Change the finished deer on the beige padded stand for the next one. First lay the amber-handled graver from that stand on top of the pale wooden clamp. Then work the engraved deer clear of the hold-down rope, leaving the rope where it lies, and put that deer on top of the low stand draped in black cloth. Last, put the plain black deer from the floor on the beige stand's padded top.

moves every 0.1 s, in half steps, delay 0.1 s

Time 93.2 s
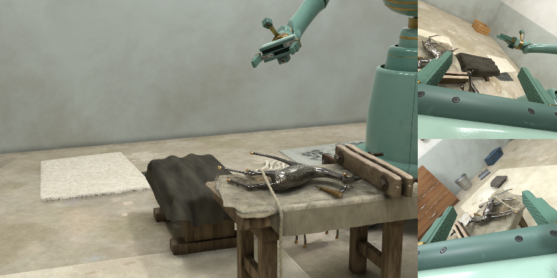C513 R546547692470516406412534534110e602491782 L658535633405507530526468591110e750486657

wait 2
R498500499499502497500
R496500495497504491500
R494500491493508486500
R490502489493510481500
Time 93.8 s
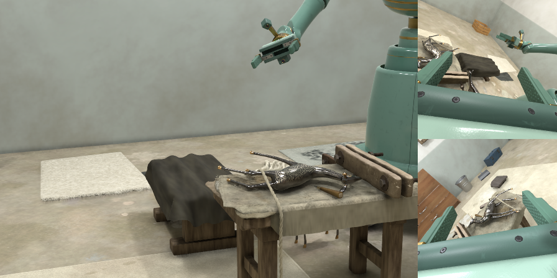C513 R545547691468516407416540536110e602491781 L658535633405507530526468591110e750486657

R488502485490512475500
R486502481488516468500e510512478
R484504477485518464500e513514473
R483504475481520459500e509514472
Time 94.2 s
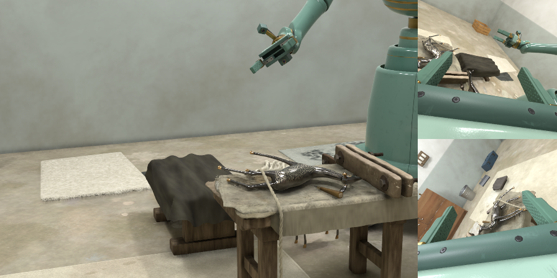C513 R542548687461516409432562540110e603494777 L658535633405507530526468591110e750486657

R483504472479522452500e508514469
R483504467476524449500e510514466
R484506463472526444500e511514462
R485506461468526439500e511516457
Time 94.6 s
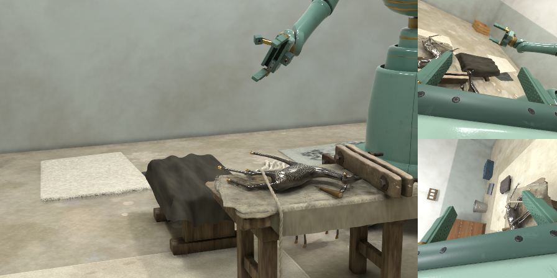C513 R538548681453516413464586536110e605496771 L658535633405507530526468591110e750486657

R485506457466528435500e512514453
R489508452464530431500e510512449
R491512448461530429500e506512447
R493516445458530425500e503512447
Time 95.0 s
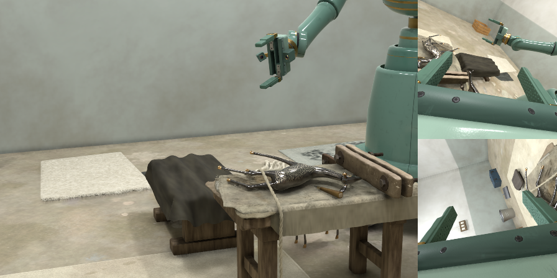C513 R535550670444520420518598511110e607499761 L658535633405507530526468591110e750486657

R495518442461528422500e499508447
R500522438462528420500
R501524436464530419500
R506526432466532418500
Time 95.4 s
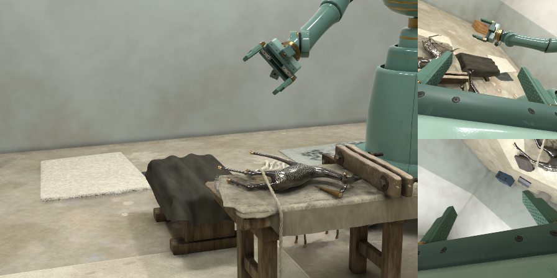C513 R534555657442531425569567474110e606501748 L658535633405507530526468591110e750486657

R512524431468532417500
R516520432470532418500e481496445
R521516432473534418500e479492445
R523510432474538419500e480490444
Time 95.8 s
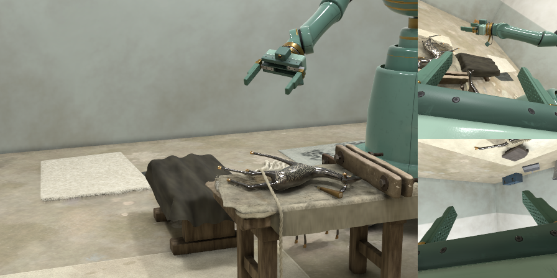C513 R537561639451550429581498442110e601500732 L658535633405507530526468591110e750486657

R528506432478540421500e480488444
R531502434482540421500e479484445
R532498440484540422500e479482448
R532494447488542427500e481480449
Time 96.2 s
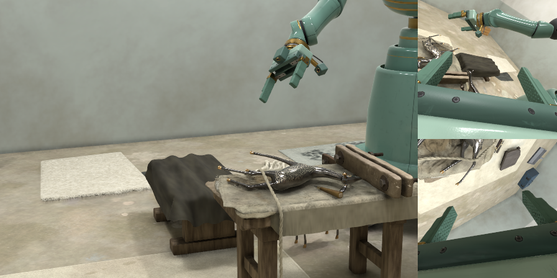C513 R544562625465565433543448426110e597497719 L658535633405507530526468591110e750486657

R532492451493542431500e480478451
R530488455495544435500e479476452
R530484462498544437500e482476455
R529480466501542441500e482474457
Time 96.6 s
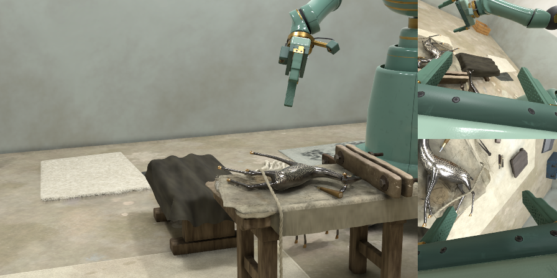C513 R550560616478576439493436423110e594493711 L658535633405507530526468591110e750486657

R528478468503540445500e483474460
R528478473507540449500e485474461
R527476477508538455500e487474465
R526472479509536458500e488474468
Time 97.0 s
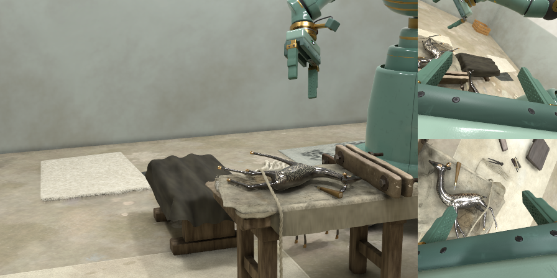C513 R557555608495584447441454433110e590486700 L658535633405507530526468591110e750486657

R524474482510532463500e488476471
R522476485512530467500e489476473
R519476489511528472500e492478476
R518476490509524475500e494480480
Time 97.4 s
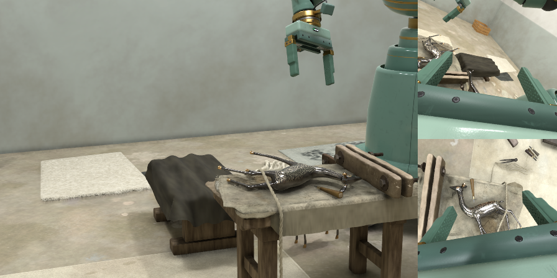C513 R562549605505589454418477448110e588481694 L658535633405507530526468591110e750486657

R515478491509522479500e493482481
R513482494509518482500e494482484
R509484497507514486500e494486487
R507486497505512489500e497490491
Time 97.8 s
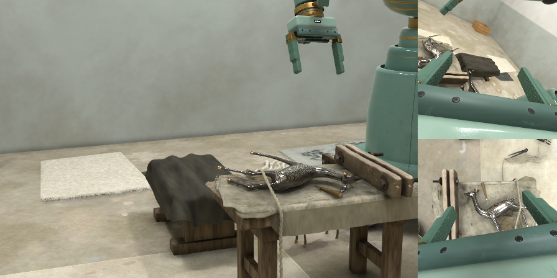C513 R565545603512590458409493459110e587478691 L658535633405507530526468591110e750486657

R506490499505510492500e497492493
R504494498
hold
R502498501500500500500
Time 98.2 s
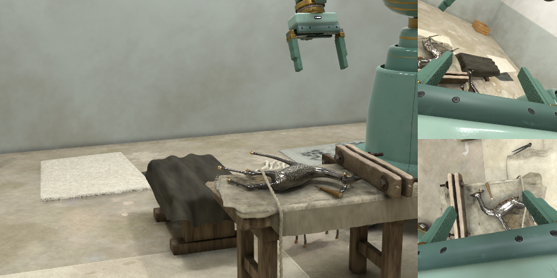C513 R565544603513591460407497463110e586476690 L658535633405507530526468591110e750486657

hold
hold
hold
R500502500 L502502501
R499512502e504514498 L502510501e500512500
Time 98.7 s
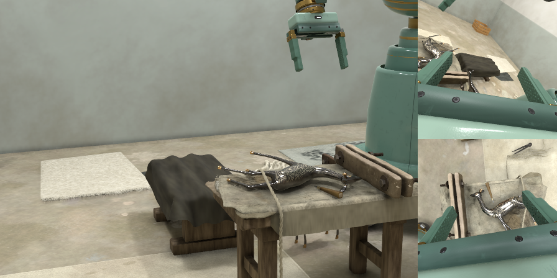C513 R566544603513591460407497464110e586477690 L658535633405507530526468591110e750486657

R499524502e508536498 L499522502e501524498
R502538501501500498500e511554498 L499534502e504534498
R501544498e513558494 L500542500501500498500e502540497
R502552501e513558494 L502550501e497544498
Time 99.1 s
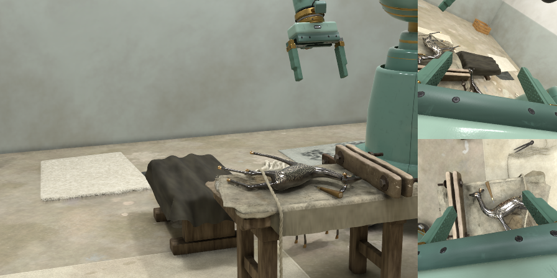C513 R566553603514591460407498463110e588487689 L658543633405507530526468591110e750493657

R502550501e511556495 L502548501e495542497
R502542501502500501500e512554496 L499542502e498540496
R500538500e512554496 L500538500e501538496
R499540502500500500500e512554496 L502538501e502538497
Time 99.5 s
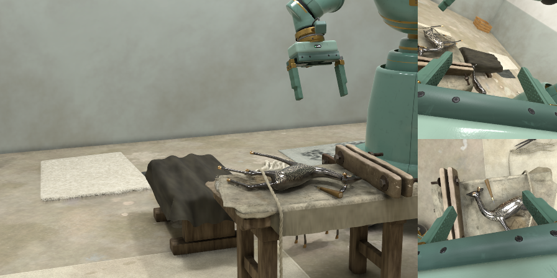C513 R566563603514591461407498463110e591499688 L658553633405507530526468591110e750502656

R500538500e514554497 L502538501e503536495
R502538501e513554494 L500538500e502538494
R500540500e513552494 L500540500e501538496
R500538500e514550493 L501538503e502538497
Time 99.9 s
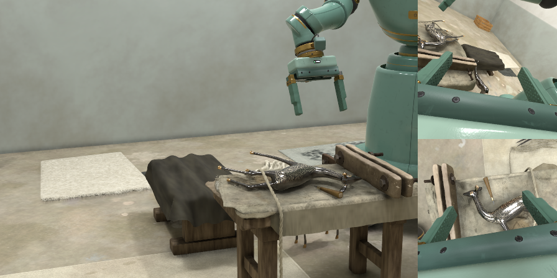C513 R566572603514591461407499463110e594511687 L658562633405507530526467591110e750511655

R500538500e514550493 L501536503e502538497
R502538501e515550491 L500538500e501538496
R500538500e515548491 L500538500e499538494
R500538500e515546491 L500536500e501536496
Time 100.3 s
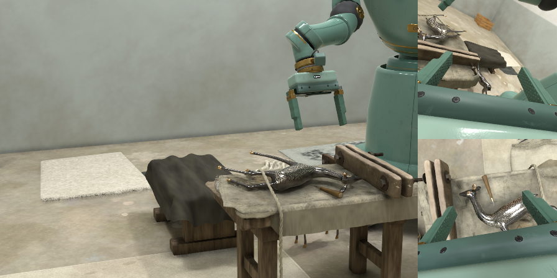C513 R566581604514591461407498464110e597522685 L658571634405507530526467591110e750519654

R500536500e517544489 L500538500e501536496
R500536500e518544488 L500538500e501536496
R500536500e519542486 L500536500e501536496
R500536500e519540486 L500536500e501536496
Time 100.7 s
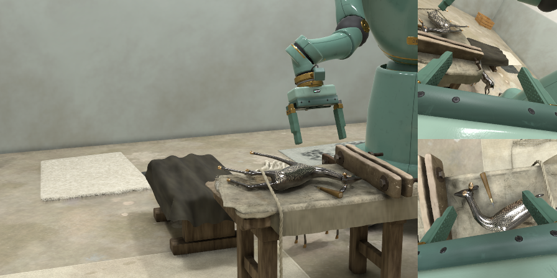C513 R566590604514591461407498463110e601532683 L658580634405507530526468591110e750527653

R501530498e518540488 L500532500e501534496
R498518499499500502500e515540491 L500522500499500502500e507528497
R498506499e508526496 L500510500e504518498
hold
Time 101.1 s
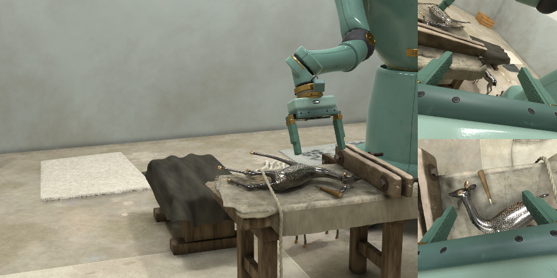C513 R565594603513591460407498464110e605540681 L658585633405507530526468591110e751533652

hold
hold
hold
L500500500
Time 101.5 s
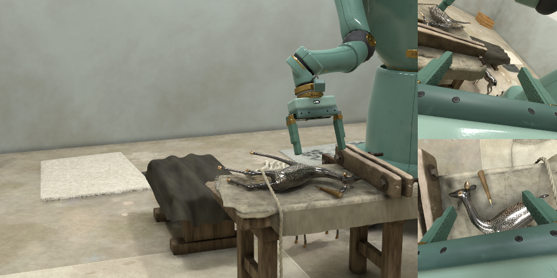C513 R565594603513591460407498464110e604540681 L658585633405507530526468591110e751533652

R501504498500498500460
R503514492500496500460e480508508
R505522489498494499460e465512513
R507528490498492499460e463510512
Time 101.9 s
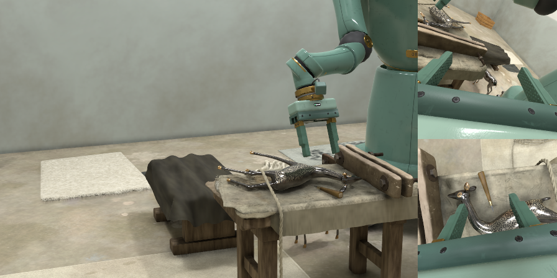C513 R566597601515591461408498461069e600541682 L658585633405507530526468591110e751533652

R505532489499492502460e462508511
R505542489499494502489e458506509
R504552493e462502504
R502556497e468498498
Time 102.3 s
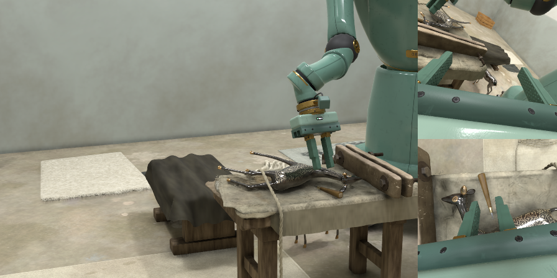C513 R567606599516591461410497457027e592542683 L658585633405507530526468591110e751533652

R502548497
R501536498
R501524498
hold
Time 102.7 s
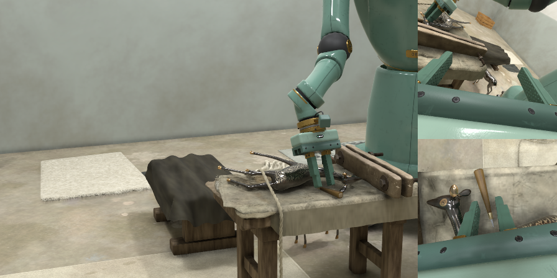C513 R567615598516591461410497457027e588540682 L658585633405507530526468591110e751533652

R502502501
R501500503500500500473
hold
R500498500
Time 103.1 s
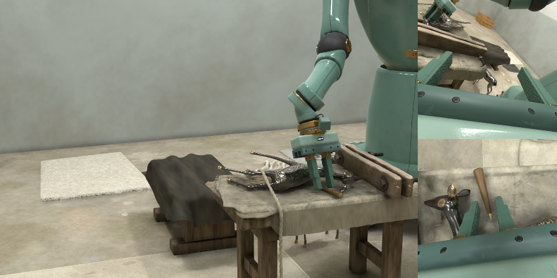C513 R568616598516591461410497457008e588540682 L658585633405507530526468591110e751533652

hold
R500496500
R499484502
R499468504
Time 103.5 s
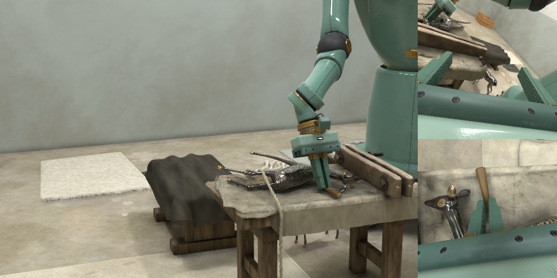C513 R567614598516591461410497457007e588541682 L658585633405507530526468591110e751533652

R499448504
R498432506
R496440507
R498456503
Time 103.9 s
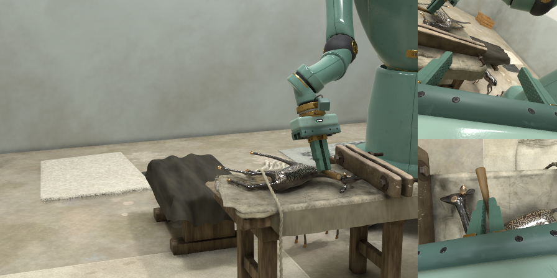C513 R567602600516591460410497457007e594542684 L658585633405507530526468591110e751533652

R499476502
hold
R500498500
hold
hold
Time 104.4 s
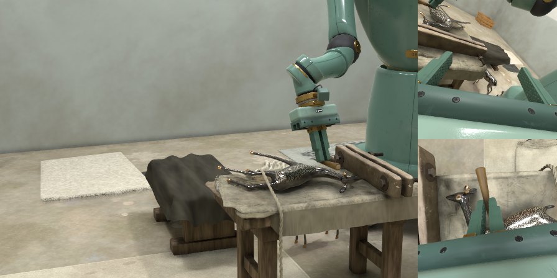C513 R567599600516591461410497457007e595542684 L658585633405507530526468591110e751533652

hold
R510496511500492500500
R519496522501480498500e503510517
R528496538501468498500e494516532
R538496551501458498500e495518540
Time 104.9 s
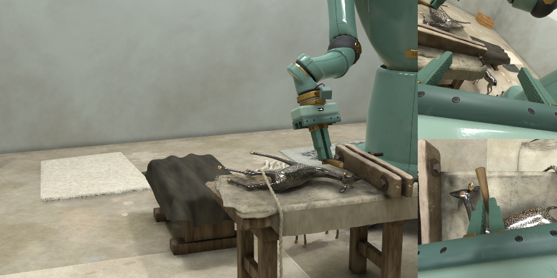C513 R570598603520591463415497448007e595544688 L658585633405507530526468591110e751533652

R547492560501452498500e506516538
R549494563502448497500
R548494565502446497500e510514533
R548494565501446498500e496514538
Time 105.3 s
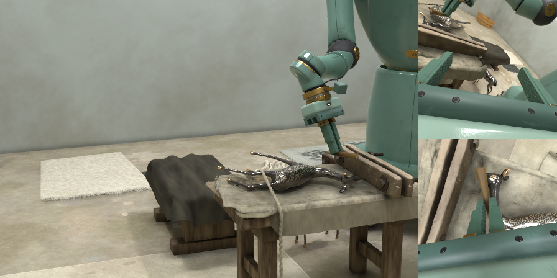C513 R580597616532591473439498420007e597548696 L658585633405507530526468591110e751533652

R547502564501454498500e498514539
R544508560502462497500e507510536
R536514550504472498500
R529518540503480499500
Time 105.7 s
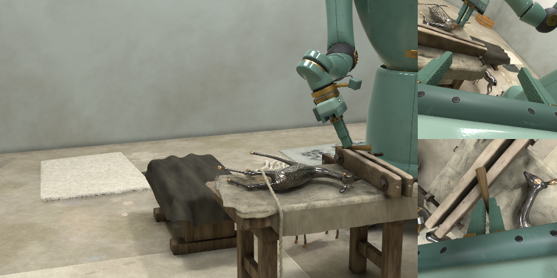C513 R589597628539591484466499406007e598550703 L658585633405507530526468591110e751533652

R515520524
R506518509500496500510
R502512504500498500506
hold
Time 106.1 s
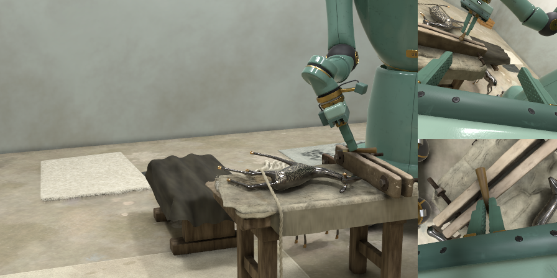C513 R593602634540591489475500403018e599551707 L658585633405507530526468591110e751533652

hold
R500498500500500500513
hold
hold
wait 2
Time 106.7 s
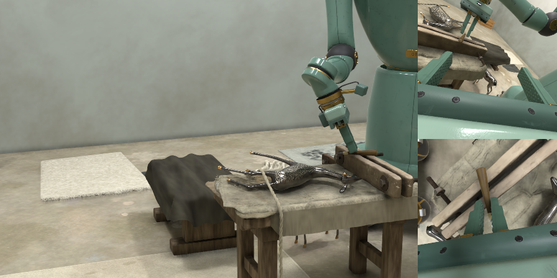C513 R593602634540591490475500403026e599551707 L658585633405507530526468591110e751533652

hold
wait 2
R500482500
R500462500
R497444498496492502500
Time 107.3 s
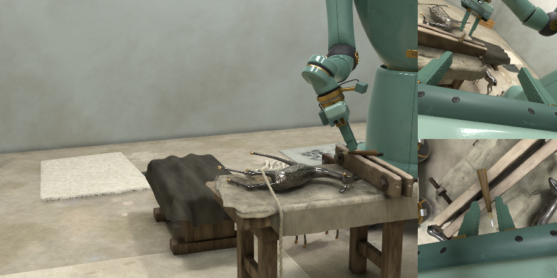C513 R593598634540591489475500403026e600551706 L658585633405507530526468591110e751533652

R493438496489480505505e492500495
R486458493481460511500e467502502
R478484490474440519505
R474494485469430522500
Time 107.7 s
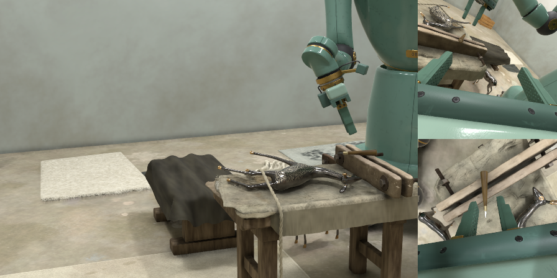C513 R590589632535593488505485401036e594551706 L658585633405507530526468591110e751533652

R474494485467424524505
R473496487472422525500
R471496486474424526505
R471496486475422527500
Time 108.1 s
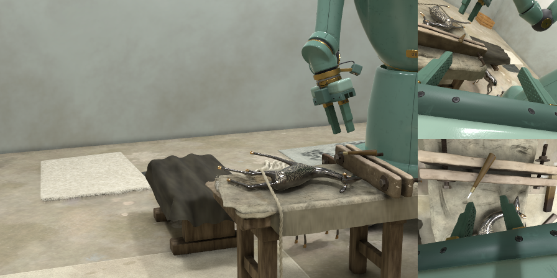C513 R584589629525596484562472427046e583550708 L658585633405507530526468591110e751533652

R473496487475422527504
R473498487478422526500
R473498487481420528505
R471498486485420531500
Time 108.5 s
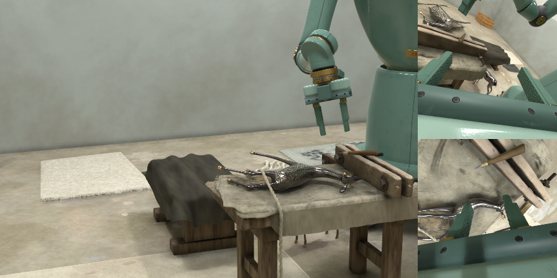C513 R578588626515597481597482481055e572548708 L658585633405507530526468591110e751533652

R471498486486422532505
R473500487489420531500
R473502487492420531505
R473502487492422531500
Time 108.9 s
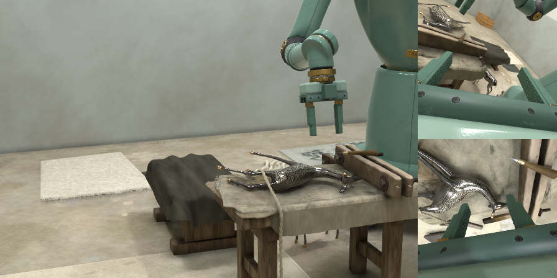C513 R572589623505597478594503535066e565545707 L658585633405507530526468591110e751533652

R474502485494420532504
R473502487497420534500
R473504487500422536505
R473504487503422535500
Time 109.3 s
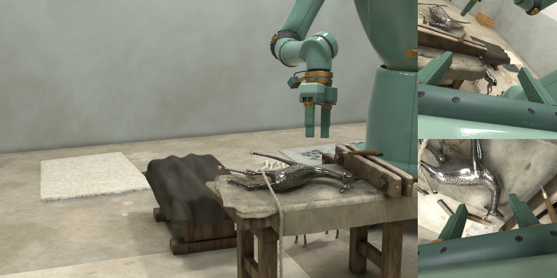C513 R565590620492596474546526585074e555539705 L658585633405507530526468591110e751533652

R471504486504422534505
R473506487506422535500
R474506485509422537504
R473506487512424537500
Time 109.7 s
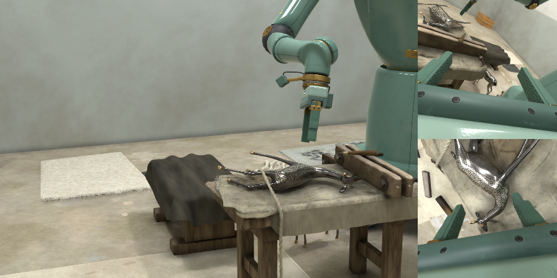C513 R559592616482594472482525595083e549534701 L658585633405507530526468591110e751533652

R474506488512428537503
R479506489512438532500
R482504491511448527500
R487502494507462519500
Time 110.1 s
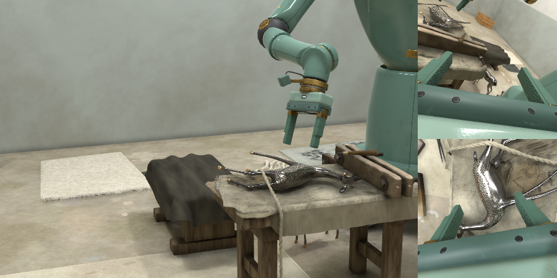C513 R555593614474592470438508578086e547531699 L658585633405507530526468591110e751533652

R491500496504476512500
R494500498503488507500
R500500500
hold
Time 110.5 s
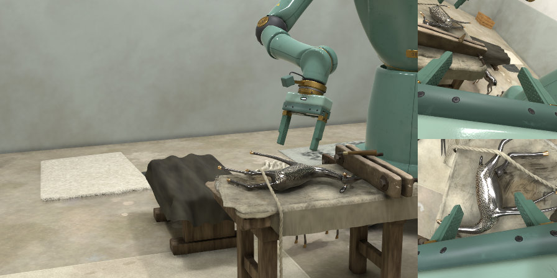C513 R553594613471591469426500567086e545529697 L658585633405507530526468591110e751533652

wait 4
R500496500
hold
hold
hold
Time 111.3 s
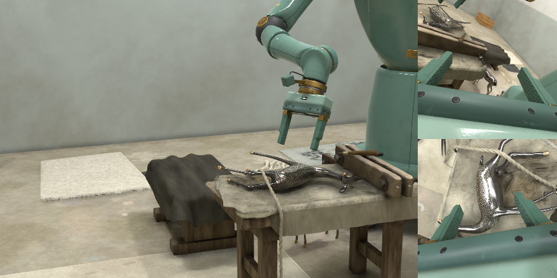C513 R553593613471591469426500567086e545529697 L658585633405507530526468591110e751533652

R498516499
R497536498
R495554497500498500500
R493564493
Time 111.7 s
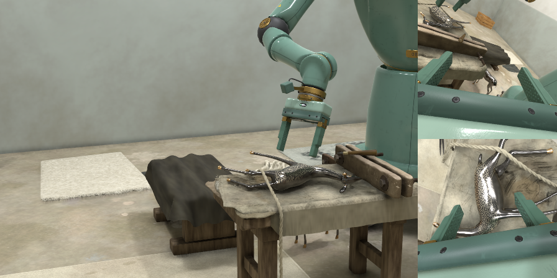C513 R552601612472591469426500567086e548530696 L658585633405507530526468591110e751533652

R493560493
R493550493
R494538494
R496528495
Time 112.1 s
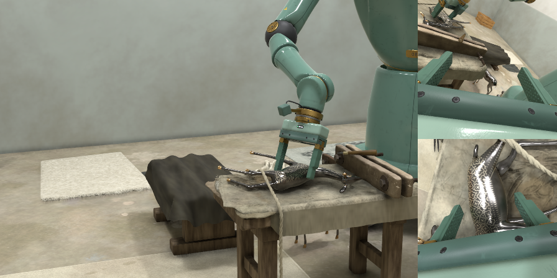C513 R550613611472591469426500567086e553532692 L658585633405507530526468591110e751533652

R499514497
hold
R499498502
R499500502500500500460
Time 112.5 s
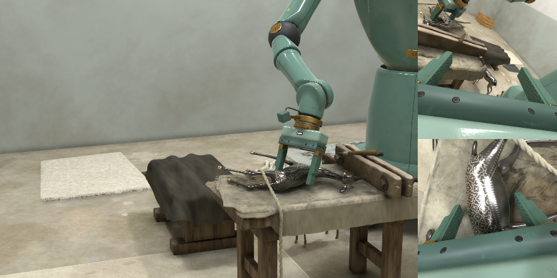C513 R550615610472591468426500567086e554533691 L658585633405507530526468591110e751533652

R500500500500500500460
R500498500500500500460
R500498500500500500490
R500498500500500500490
R500498500500500500490
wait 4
R500484500494500494500
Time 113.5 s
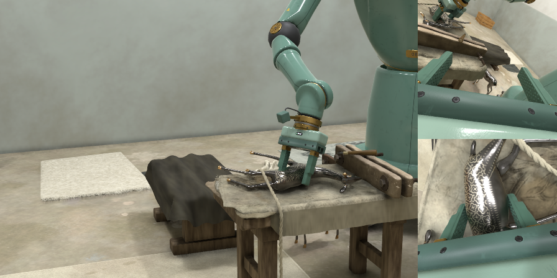C513 R550615611472591469426500567065e554533691 L658585633405507530526468591110e751533652

R501472498492500487500
R508460496488500482500
R517458492488498482500
R530458491489500483500
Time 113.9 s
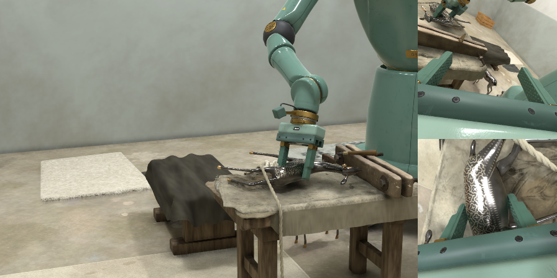C513 R551610610481591463426511566065e548531696 L658585633405507530526468591110e751533652

R541464484492500487500
R549476480494500491500
R555484479
R556486480497500498500
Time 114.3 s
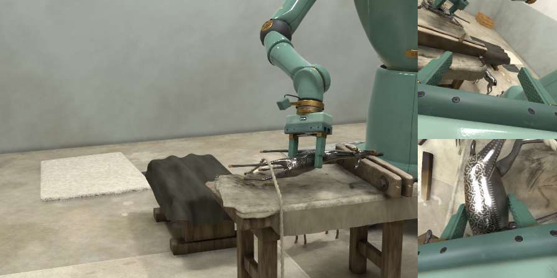C513 R559605607488590459428521566065e549531696 L658585633405507530526468591110e751533652

R559486479497498498500
R559488479498498496500
R556486480498500496500
R554480480497500498500
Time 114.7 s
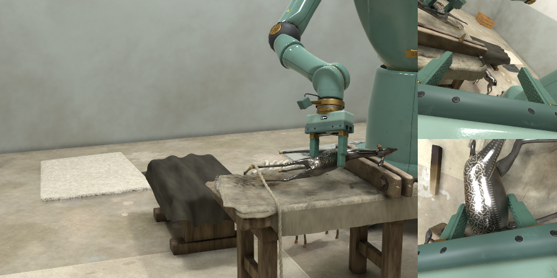C513 R572604602490590457428523565065e555534691 L658585633405507530526468591110e751533652

R550474482
R537468488
R522466493500500500500
R509476497
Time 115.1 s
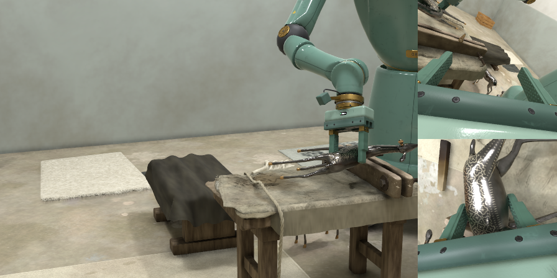C513 R582600598491590456428524565065e560534687 L658585633405507530526468591110e751533652

hold
hold
hold
hold
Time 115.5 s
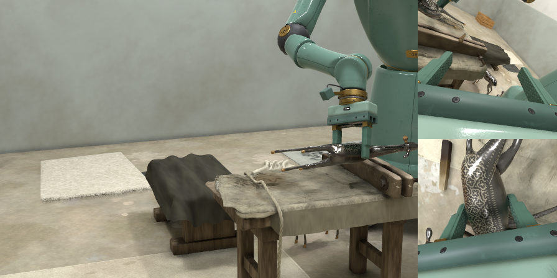C513 R583598598491590457428524565065e560534687 L658585633405507530526468591110e751533652

hold
hold
hold
R489484517500504500500
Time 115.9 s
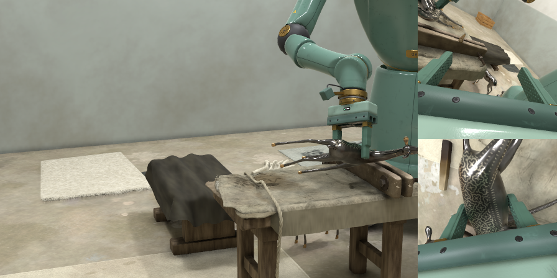C513 R583598597491590457428524565065e560534687 L658585633405507530526468591110e751533652

R478478533502508501500
R462472554503510502500
R448470571503514502500
R438472584504518505500
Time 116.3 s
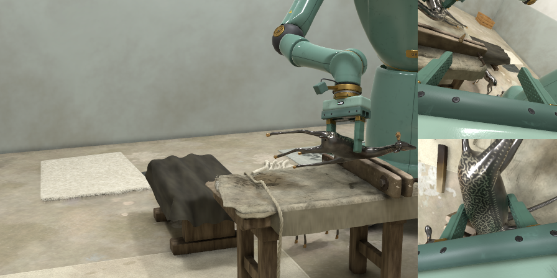C513 R577594606487590459432522570065e553534696 L658585633405507530526468591110e751533652

R435476589505520503500
R434482590505518503500
R434488590504518505500
R434494593505520503500
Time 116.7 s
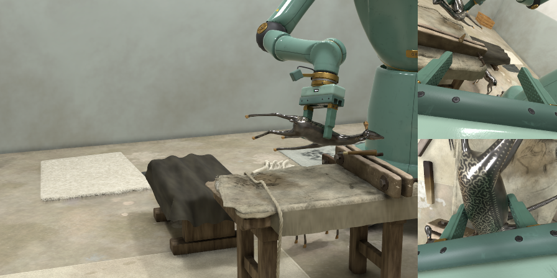C513 R562590626479591464442518580065e543532713 L658585633405507530526468591110e751533652

R434496593507520504500
R434498593507518504500
R432498592505518503500
R434502593505518503500
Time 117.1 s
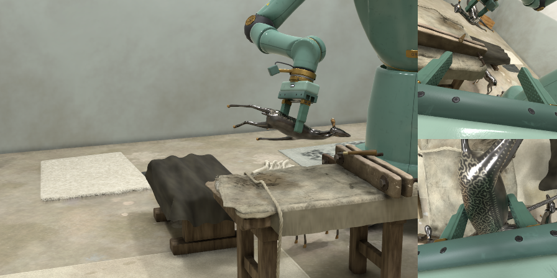C513 R550590643473592471452514587065e538527725 L658585633405507530526468591110e751533652

R434506593504516505500
R435512591504514505500
R436518590505514503500
R437522588505514503500
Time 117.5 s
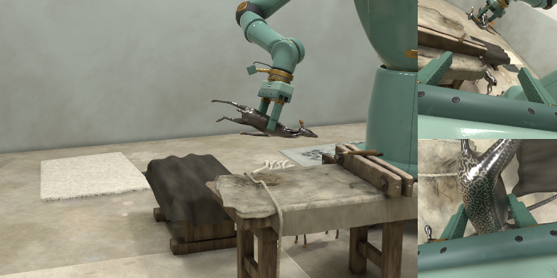C513 R533594666467592478464510593065e531515743 L658585633405507530526468591110e751533652

R440526588505514503500
R442532584503512502500
R443536583502510504500
R443538583502508504500
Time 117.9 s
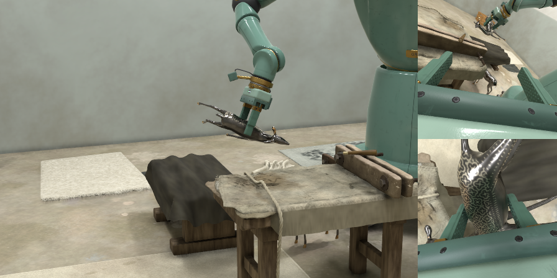C513 R520602684464592484474506596065e530508751 L658585633405507530526468591110e751533652

R443540583503508502500
R443540583503510502500
R446540582503510502500
R446540582503510502500
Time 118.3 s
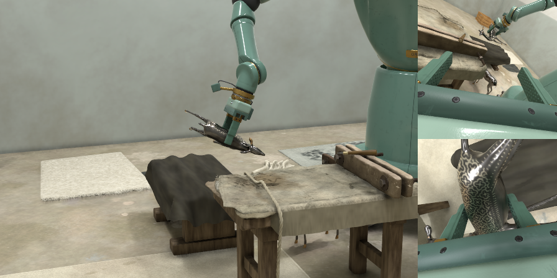C513 R507613702461591488481504598065e531506754 L658585633405507530526468591110e751533652

R446540582503510502500
R446540582503508502500
R446540582503508502500
R447538580502510504500
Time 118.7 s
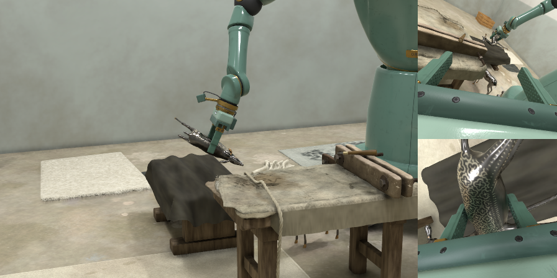C513 R494624720460591493487502599065e533511754 L658585633405507530526468591110e751533652

R452536574502510504500
R469536551503506502500
R484534525
R495530508
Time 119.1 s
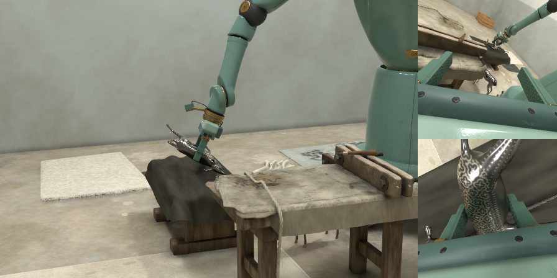C513 R486634733458591496492501600065e537520749 L658585633405507530526468591110e751533652

R501526503
R504526501500502500500
R503522499
R499510497
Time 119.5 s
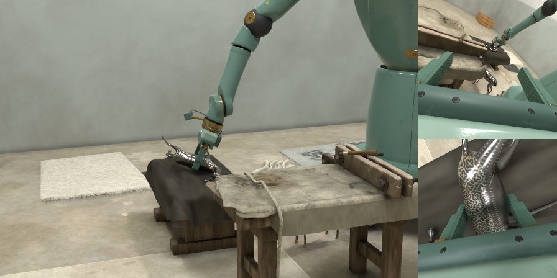C513 R485641734458591497493500600065e540527743 L658585633405507530526468591110e751533652

R500508500502498501523
hold
hold
hold
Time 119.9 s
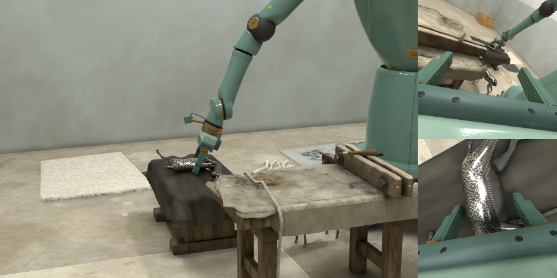C513 R485642734458591496492501600088e541528741 L658585633405507530526468591110e751533652

hold
hold
hold
hold
R502482501
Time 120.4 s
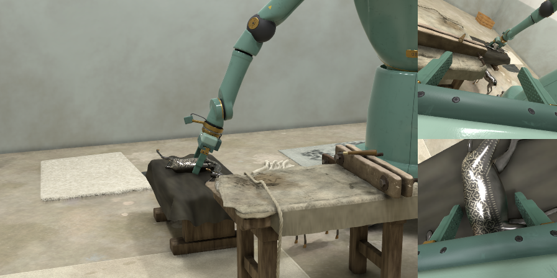C513 R485642734458591497492500600088e541528741 L658585633405507530526468591110e751533652

R503462502
R512440503500498500500
R527426503500494500500
R547424505499490502500
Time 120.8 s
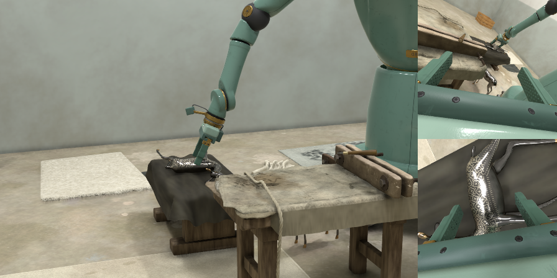C513 R487633734458591497491500600088e538520751 L658585633405507530526468591110e751533652

R570436503499486502500
R586456497497482501500
R595476493497482501500
R599490491499484502500
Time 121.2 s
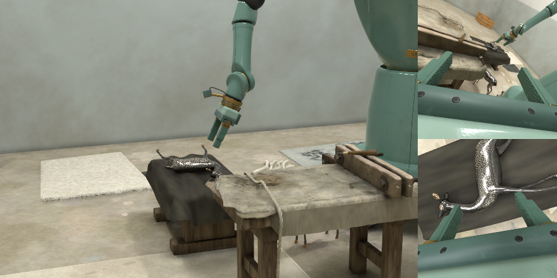C513 R506620734457590491478500598088e536503765 L658585633405507530526468591110e751533652

R603500489499484502500
R604506484499484502500
R601510480499484502500
R599516477499486502500
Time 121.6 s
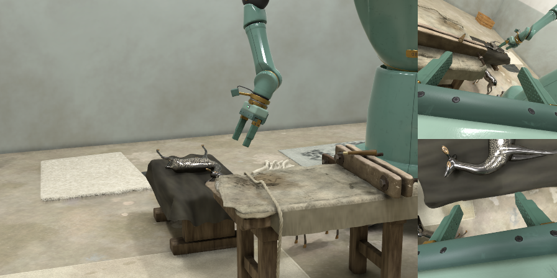C513 R526620731458589486468500595088e539505768 L658585633405507530526468591110e751533652

R595522472499488502497
R592530465500488500500
R587534462500490500500e548562493
R584538459499492502500e549562487
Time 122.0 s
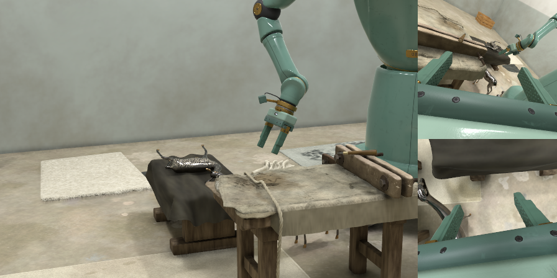C513 R549627723458589481458500591085e551519770 L658585633405507530526468591110e751533652

R583540457499492502496
R583540457500492500500
R583540457500492500500
R578538458500492500500
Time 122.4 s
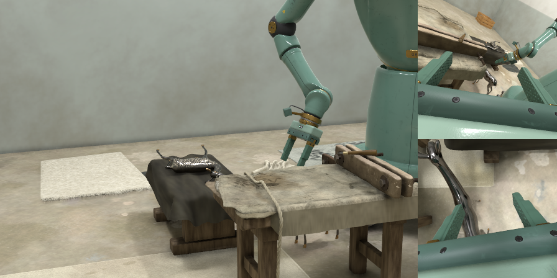C513 R565635714459588479453500589081e561530766 L658585633405507530526468591110e751533652

R571536461498492499497
R555528471
R536516481500498500500
R520508492500498500500
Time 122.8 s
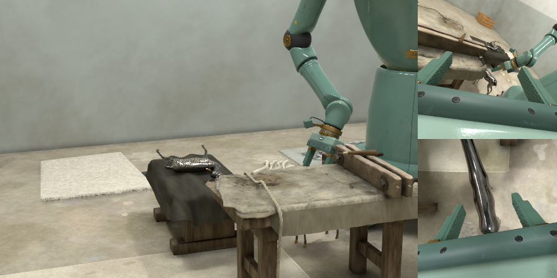C513 R579642706460588476450500586078e573540760 L658585633405507530526468591110e751533652

hold
hold
hold
hold
R493514493
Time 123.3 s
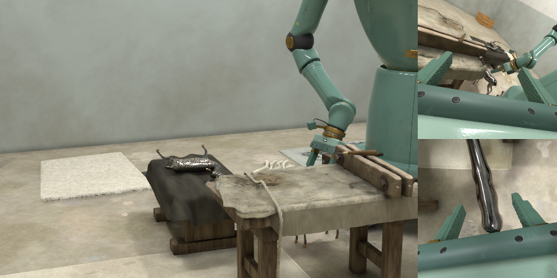C513 R581643706460588476449500586078e575541759 L658585633405507530526468591110e751533652

R483534486
R475554479500498500500
R472566474
R470566473
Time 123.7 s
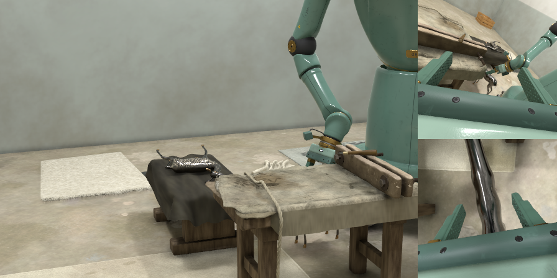C513 R575654701459588475448500585078e576546749 L658585633405507530526468591110e751533652

R474558478
R480544487501498498500
R487530491
R493516496
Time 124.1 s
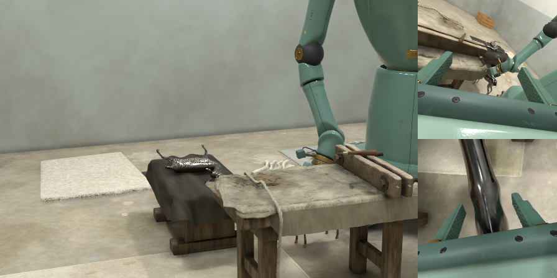C513 R571665697460588475447500585078e580550737 L658585633405507530526468591110e751533652

hold
hold
R500498500500500500460
R500500500500500500460
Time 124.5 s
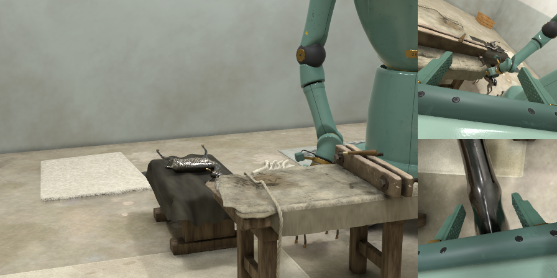C513 R570665697460588475447500585058e580550736 L658585633405507530526468591110e751533652

R499500502500500500460
R501500498500502500490
R501498498500500500490
R503486499500500500490
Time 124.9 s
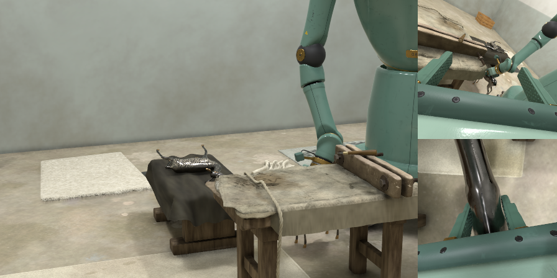C513 R570665697460588475447500585045e580550736 L658585633405507530526468591110e751533652

R503470502
R503448502
R507430504
R507424504
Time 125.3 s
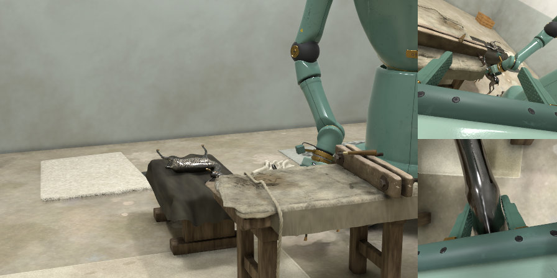C513 R572655698460589476448500585045e575546747 L658585633405507530526468591110e751533652

R505430503e470474542
R504446501
R504462501
R502478501
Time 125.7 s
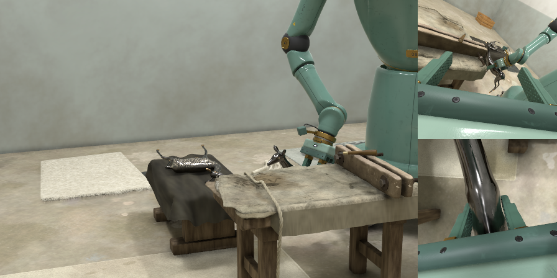C513 R573644699460588476447500585045e570541754 L658585633405507530526468591110e751533652

R500490500
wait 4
R502496501
hold
hold
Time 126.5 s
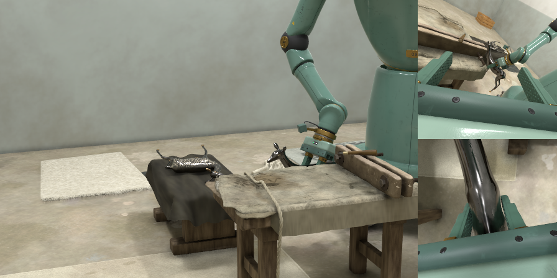C513 R572643699460588475447500585045e570541755 L658585633405507530526468591110e751533652

hold
R498478496
R492458490
R486436481
R479418474
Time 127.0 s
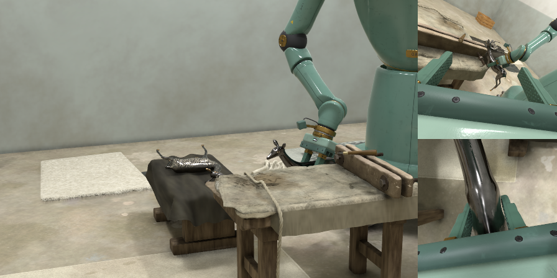C513 R571637697460589476447500585045e566538757 L658585633405507530526468591110e751533652

R476406470
R476402467
R476402467
R476400467
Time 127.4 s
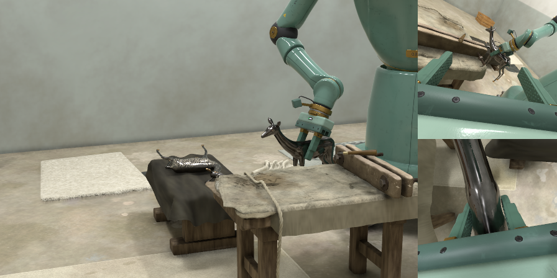C513 R567620692461589476447500585045e561534760 L658585633405507530526468591110e751533652

R476400467e469480499
R474400466
R474398466
R474398466
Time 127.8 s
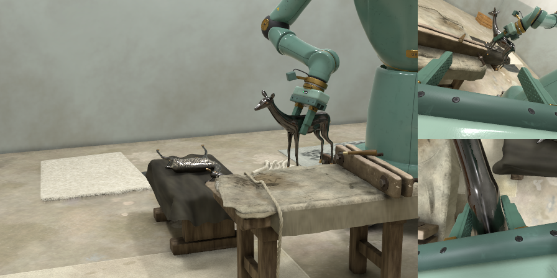C513 R561596684461589476447500585045e553528761 L658585633405507530526468591110e751533652

R473404458
R472412448499502502500
R470426433
R468442417
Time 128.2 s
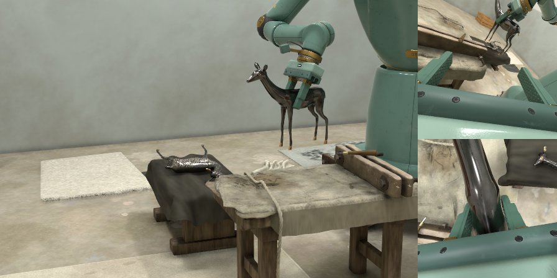C513 R555577674461589476447500585045e551532753 L658585633405507530526468591110e751533652

R470462406
R474478401
R478492399
R483500398
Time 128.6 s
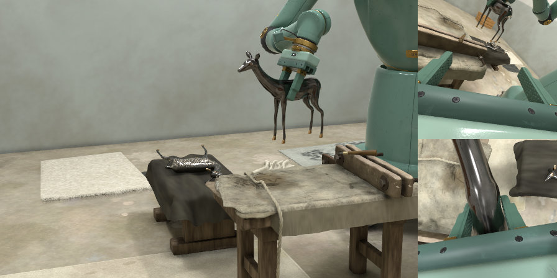C513 R549571653460588476448499585045e553540731 L658585633405507530526468591110e751533652

R489508400
R498514401
R505522401
R510526404
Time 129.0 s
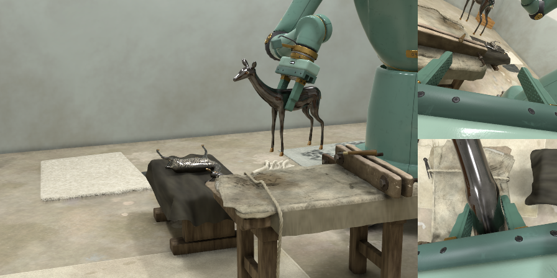C513 R546575630460588476448499585045e555540711 L658585633405507530526468591110e751533652

R514528413
R513528425
R510526452
R506524480
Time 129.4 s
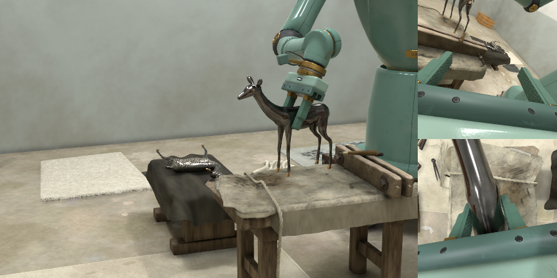C513 R548583612460588476448499585045e559538696 L658585633405507530526468591110e751533652

R502518497
R502514501
hold
hold
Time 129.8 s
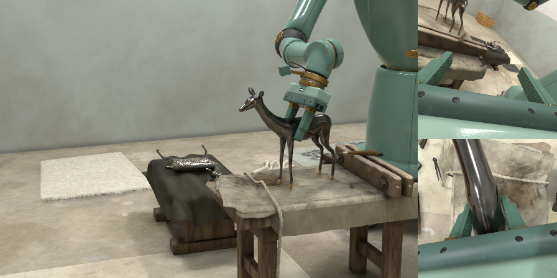C513 R548587610460588475448500585045e559538696 L658585633405507530526468591110e751533652

R502500501
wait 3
R502504501500500500517
hold
hold
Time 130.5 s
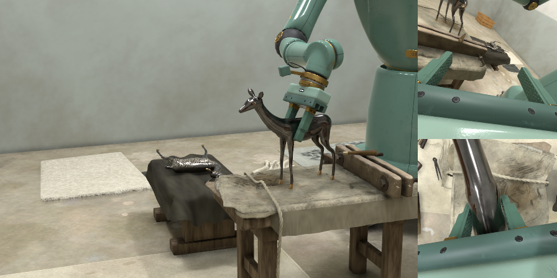C513 R549588611460588475448500585062e559538696 L658585633405507530526468591110e751533652

hold
R499496502500500500522
R502482504
R508466505
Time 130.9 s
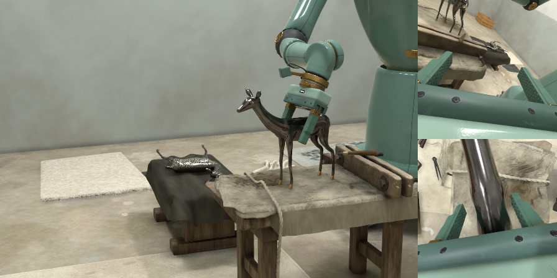C513 R549587611460588476448500585084e559538696 L658585633405507530526468591110e751533652

R513452509499500502500
R518442512498500503510
R533436519495500508500
R546434528493500514511
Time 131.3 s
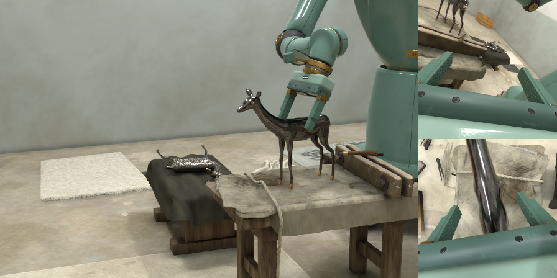C513 R552576613458587474447500585094e561540698 L658585633405507530526468591110e751533652

R553438532491500518500
R553446532491502518505
R543458529490502515500
R530470520493500510500
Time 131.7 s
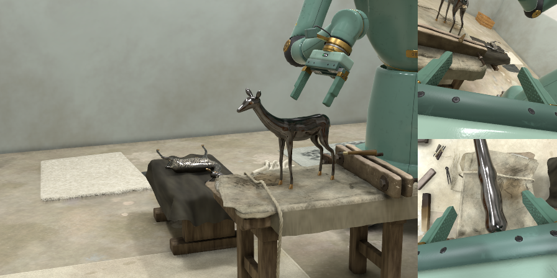C513 R562565619449580468447500585110e568544701 L658585633405507530526468591110e751533652

R515484510498500506500
hold
hold
hold
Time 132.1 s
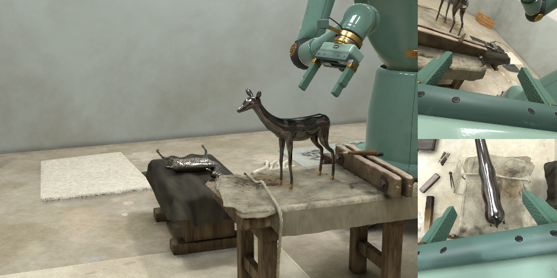C513 R567561622446577466447500585110e571546703 L658585633405507530526468591110e751533652

hold
hold
hold
hold
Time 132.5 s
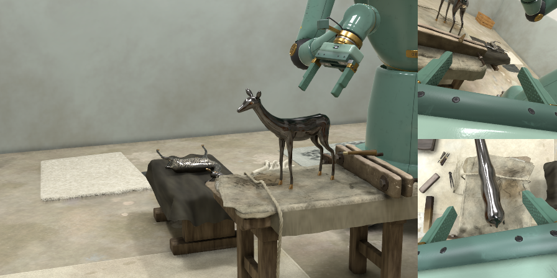C513 R566561622445577466447500585110e571546703 L658585633405507530526468591110e751533652

hold
hold
hold
hold
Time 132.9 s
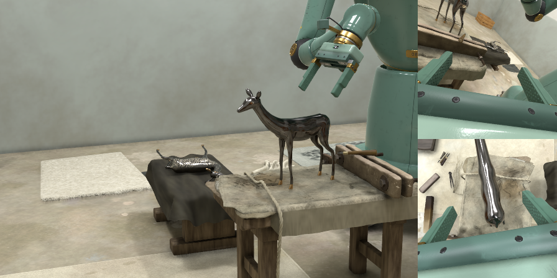C513 R566561622445577466447500585110e571546703 L658585633405507530526468591110e751533652

done
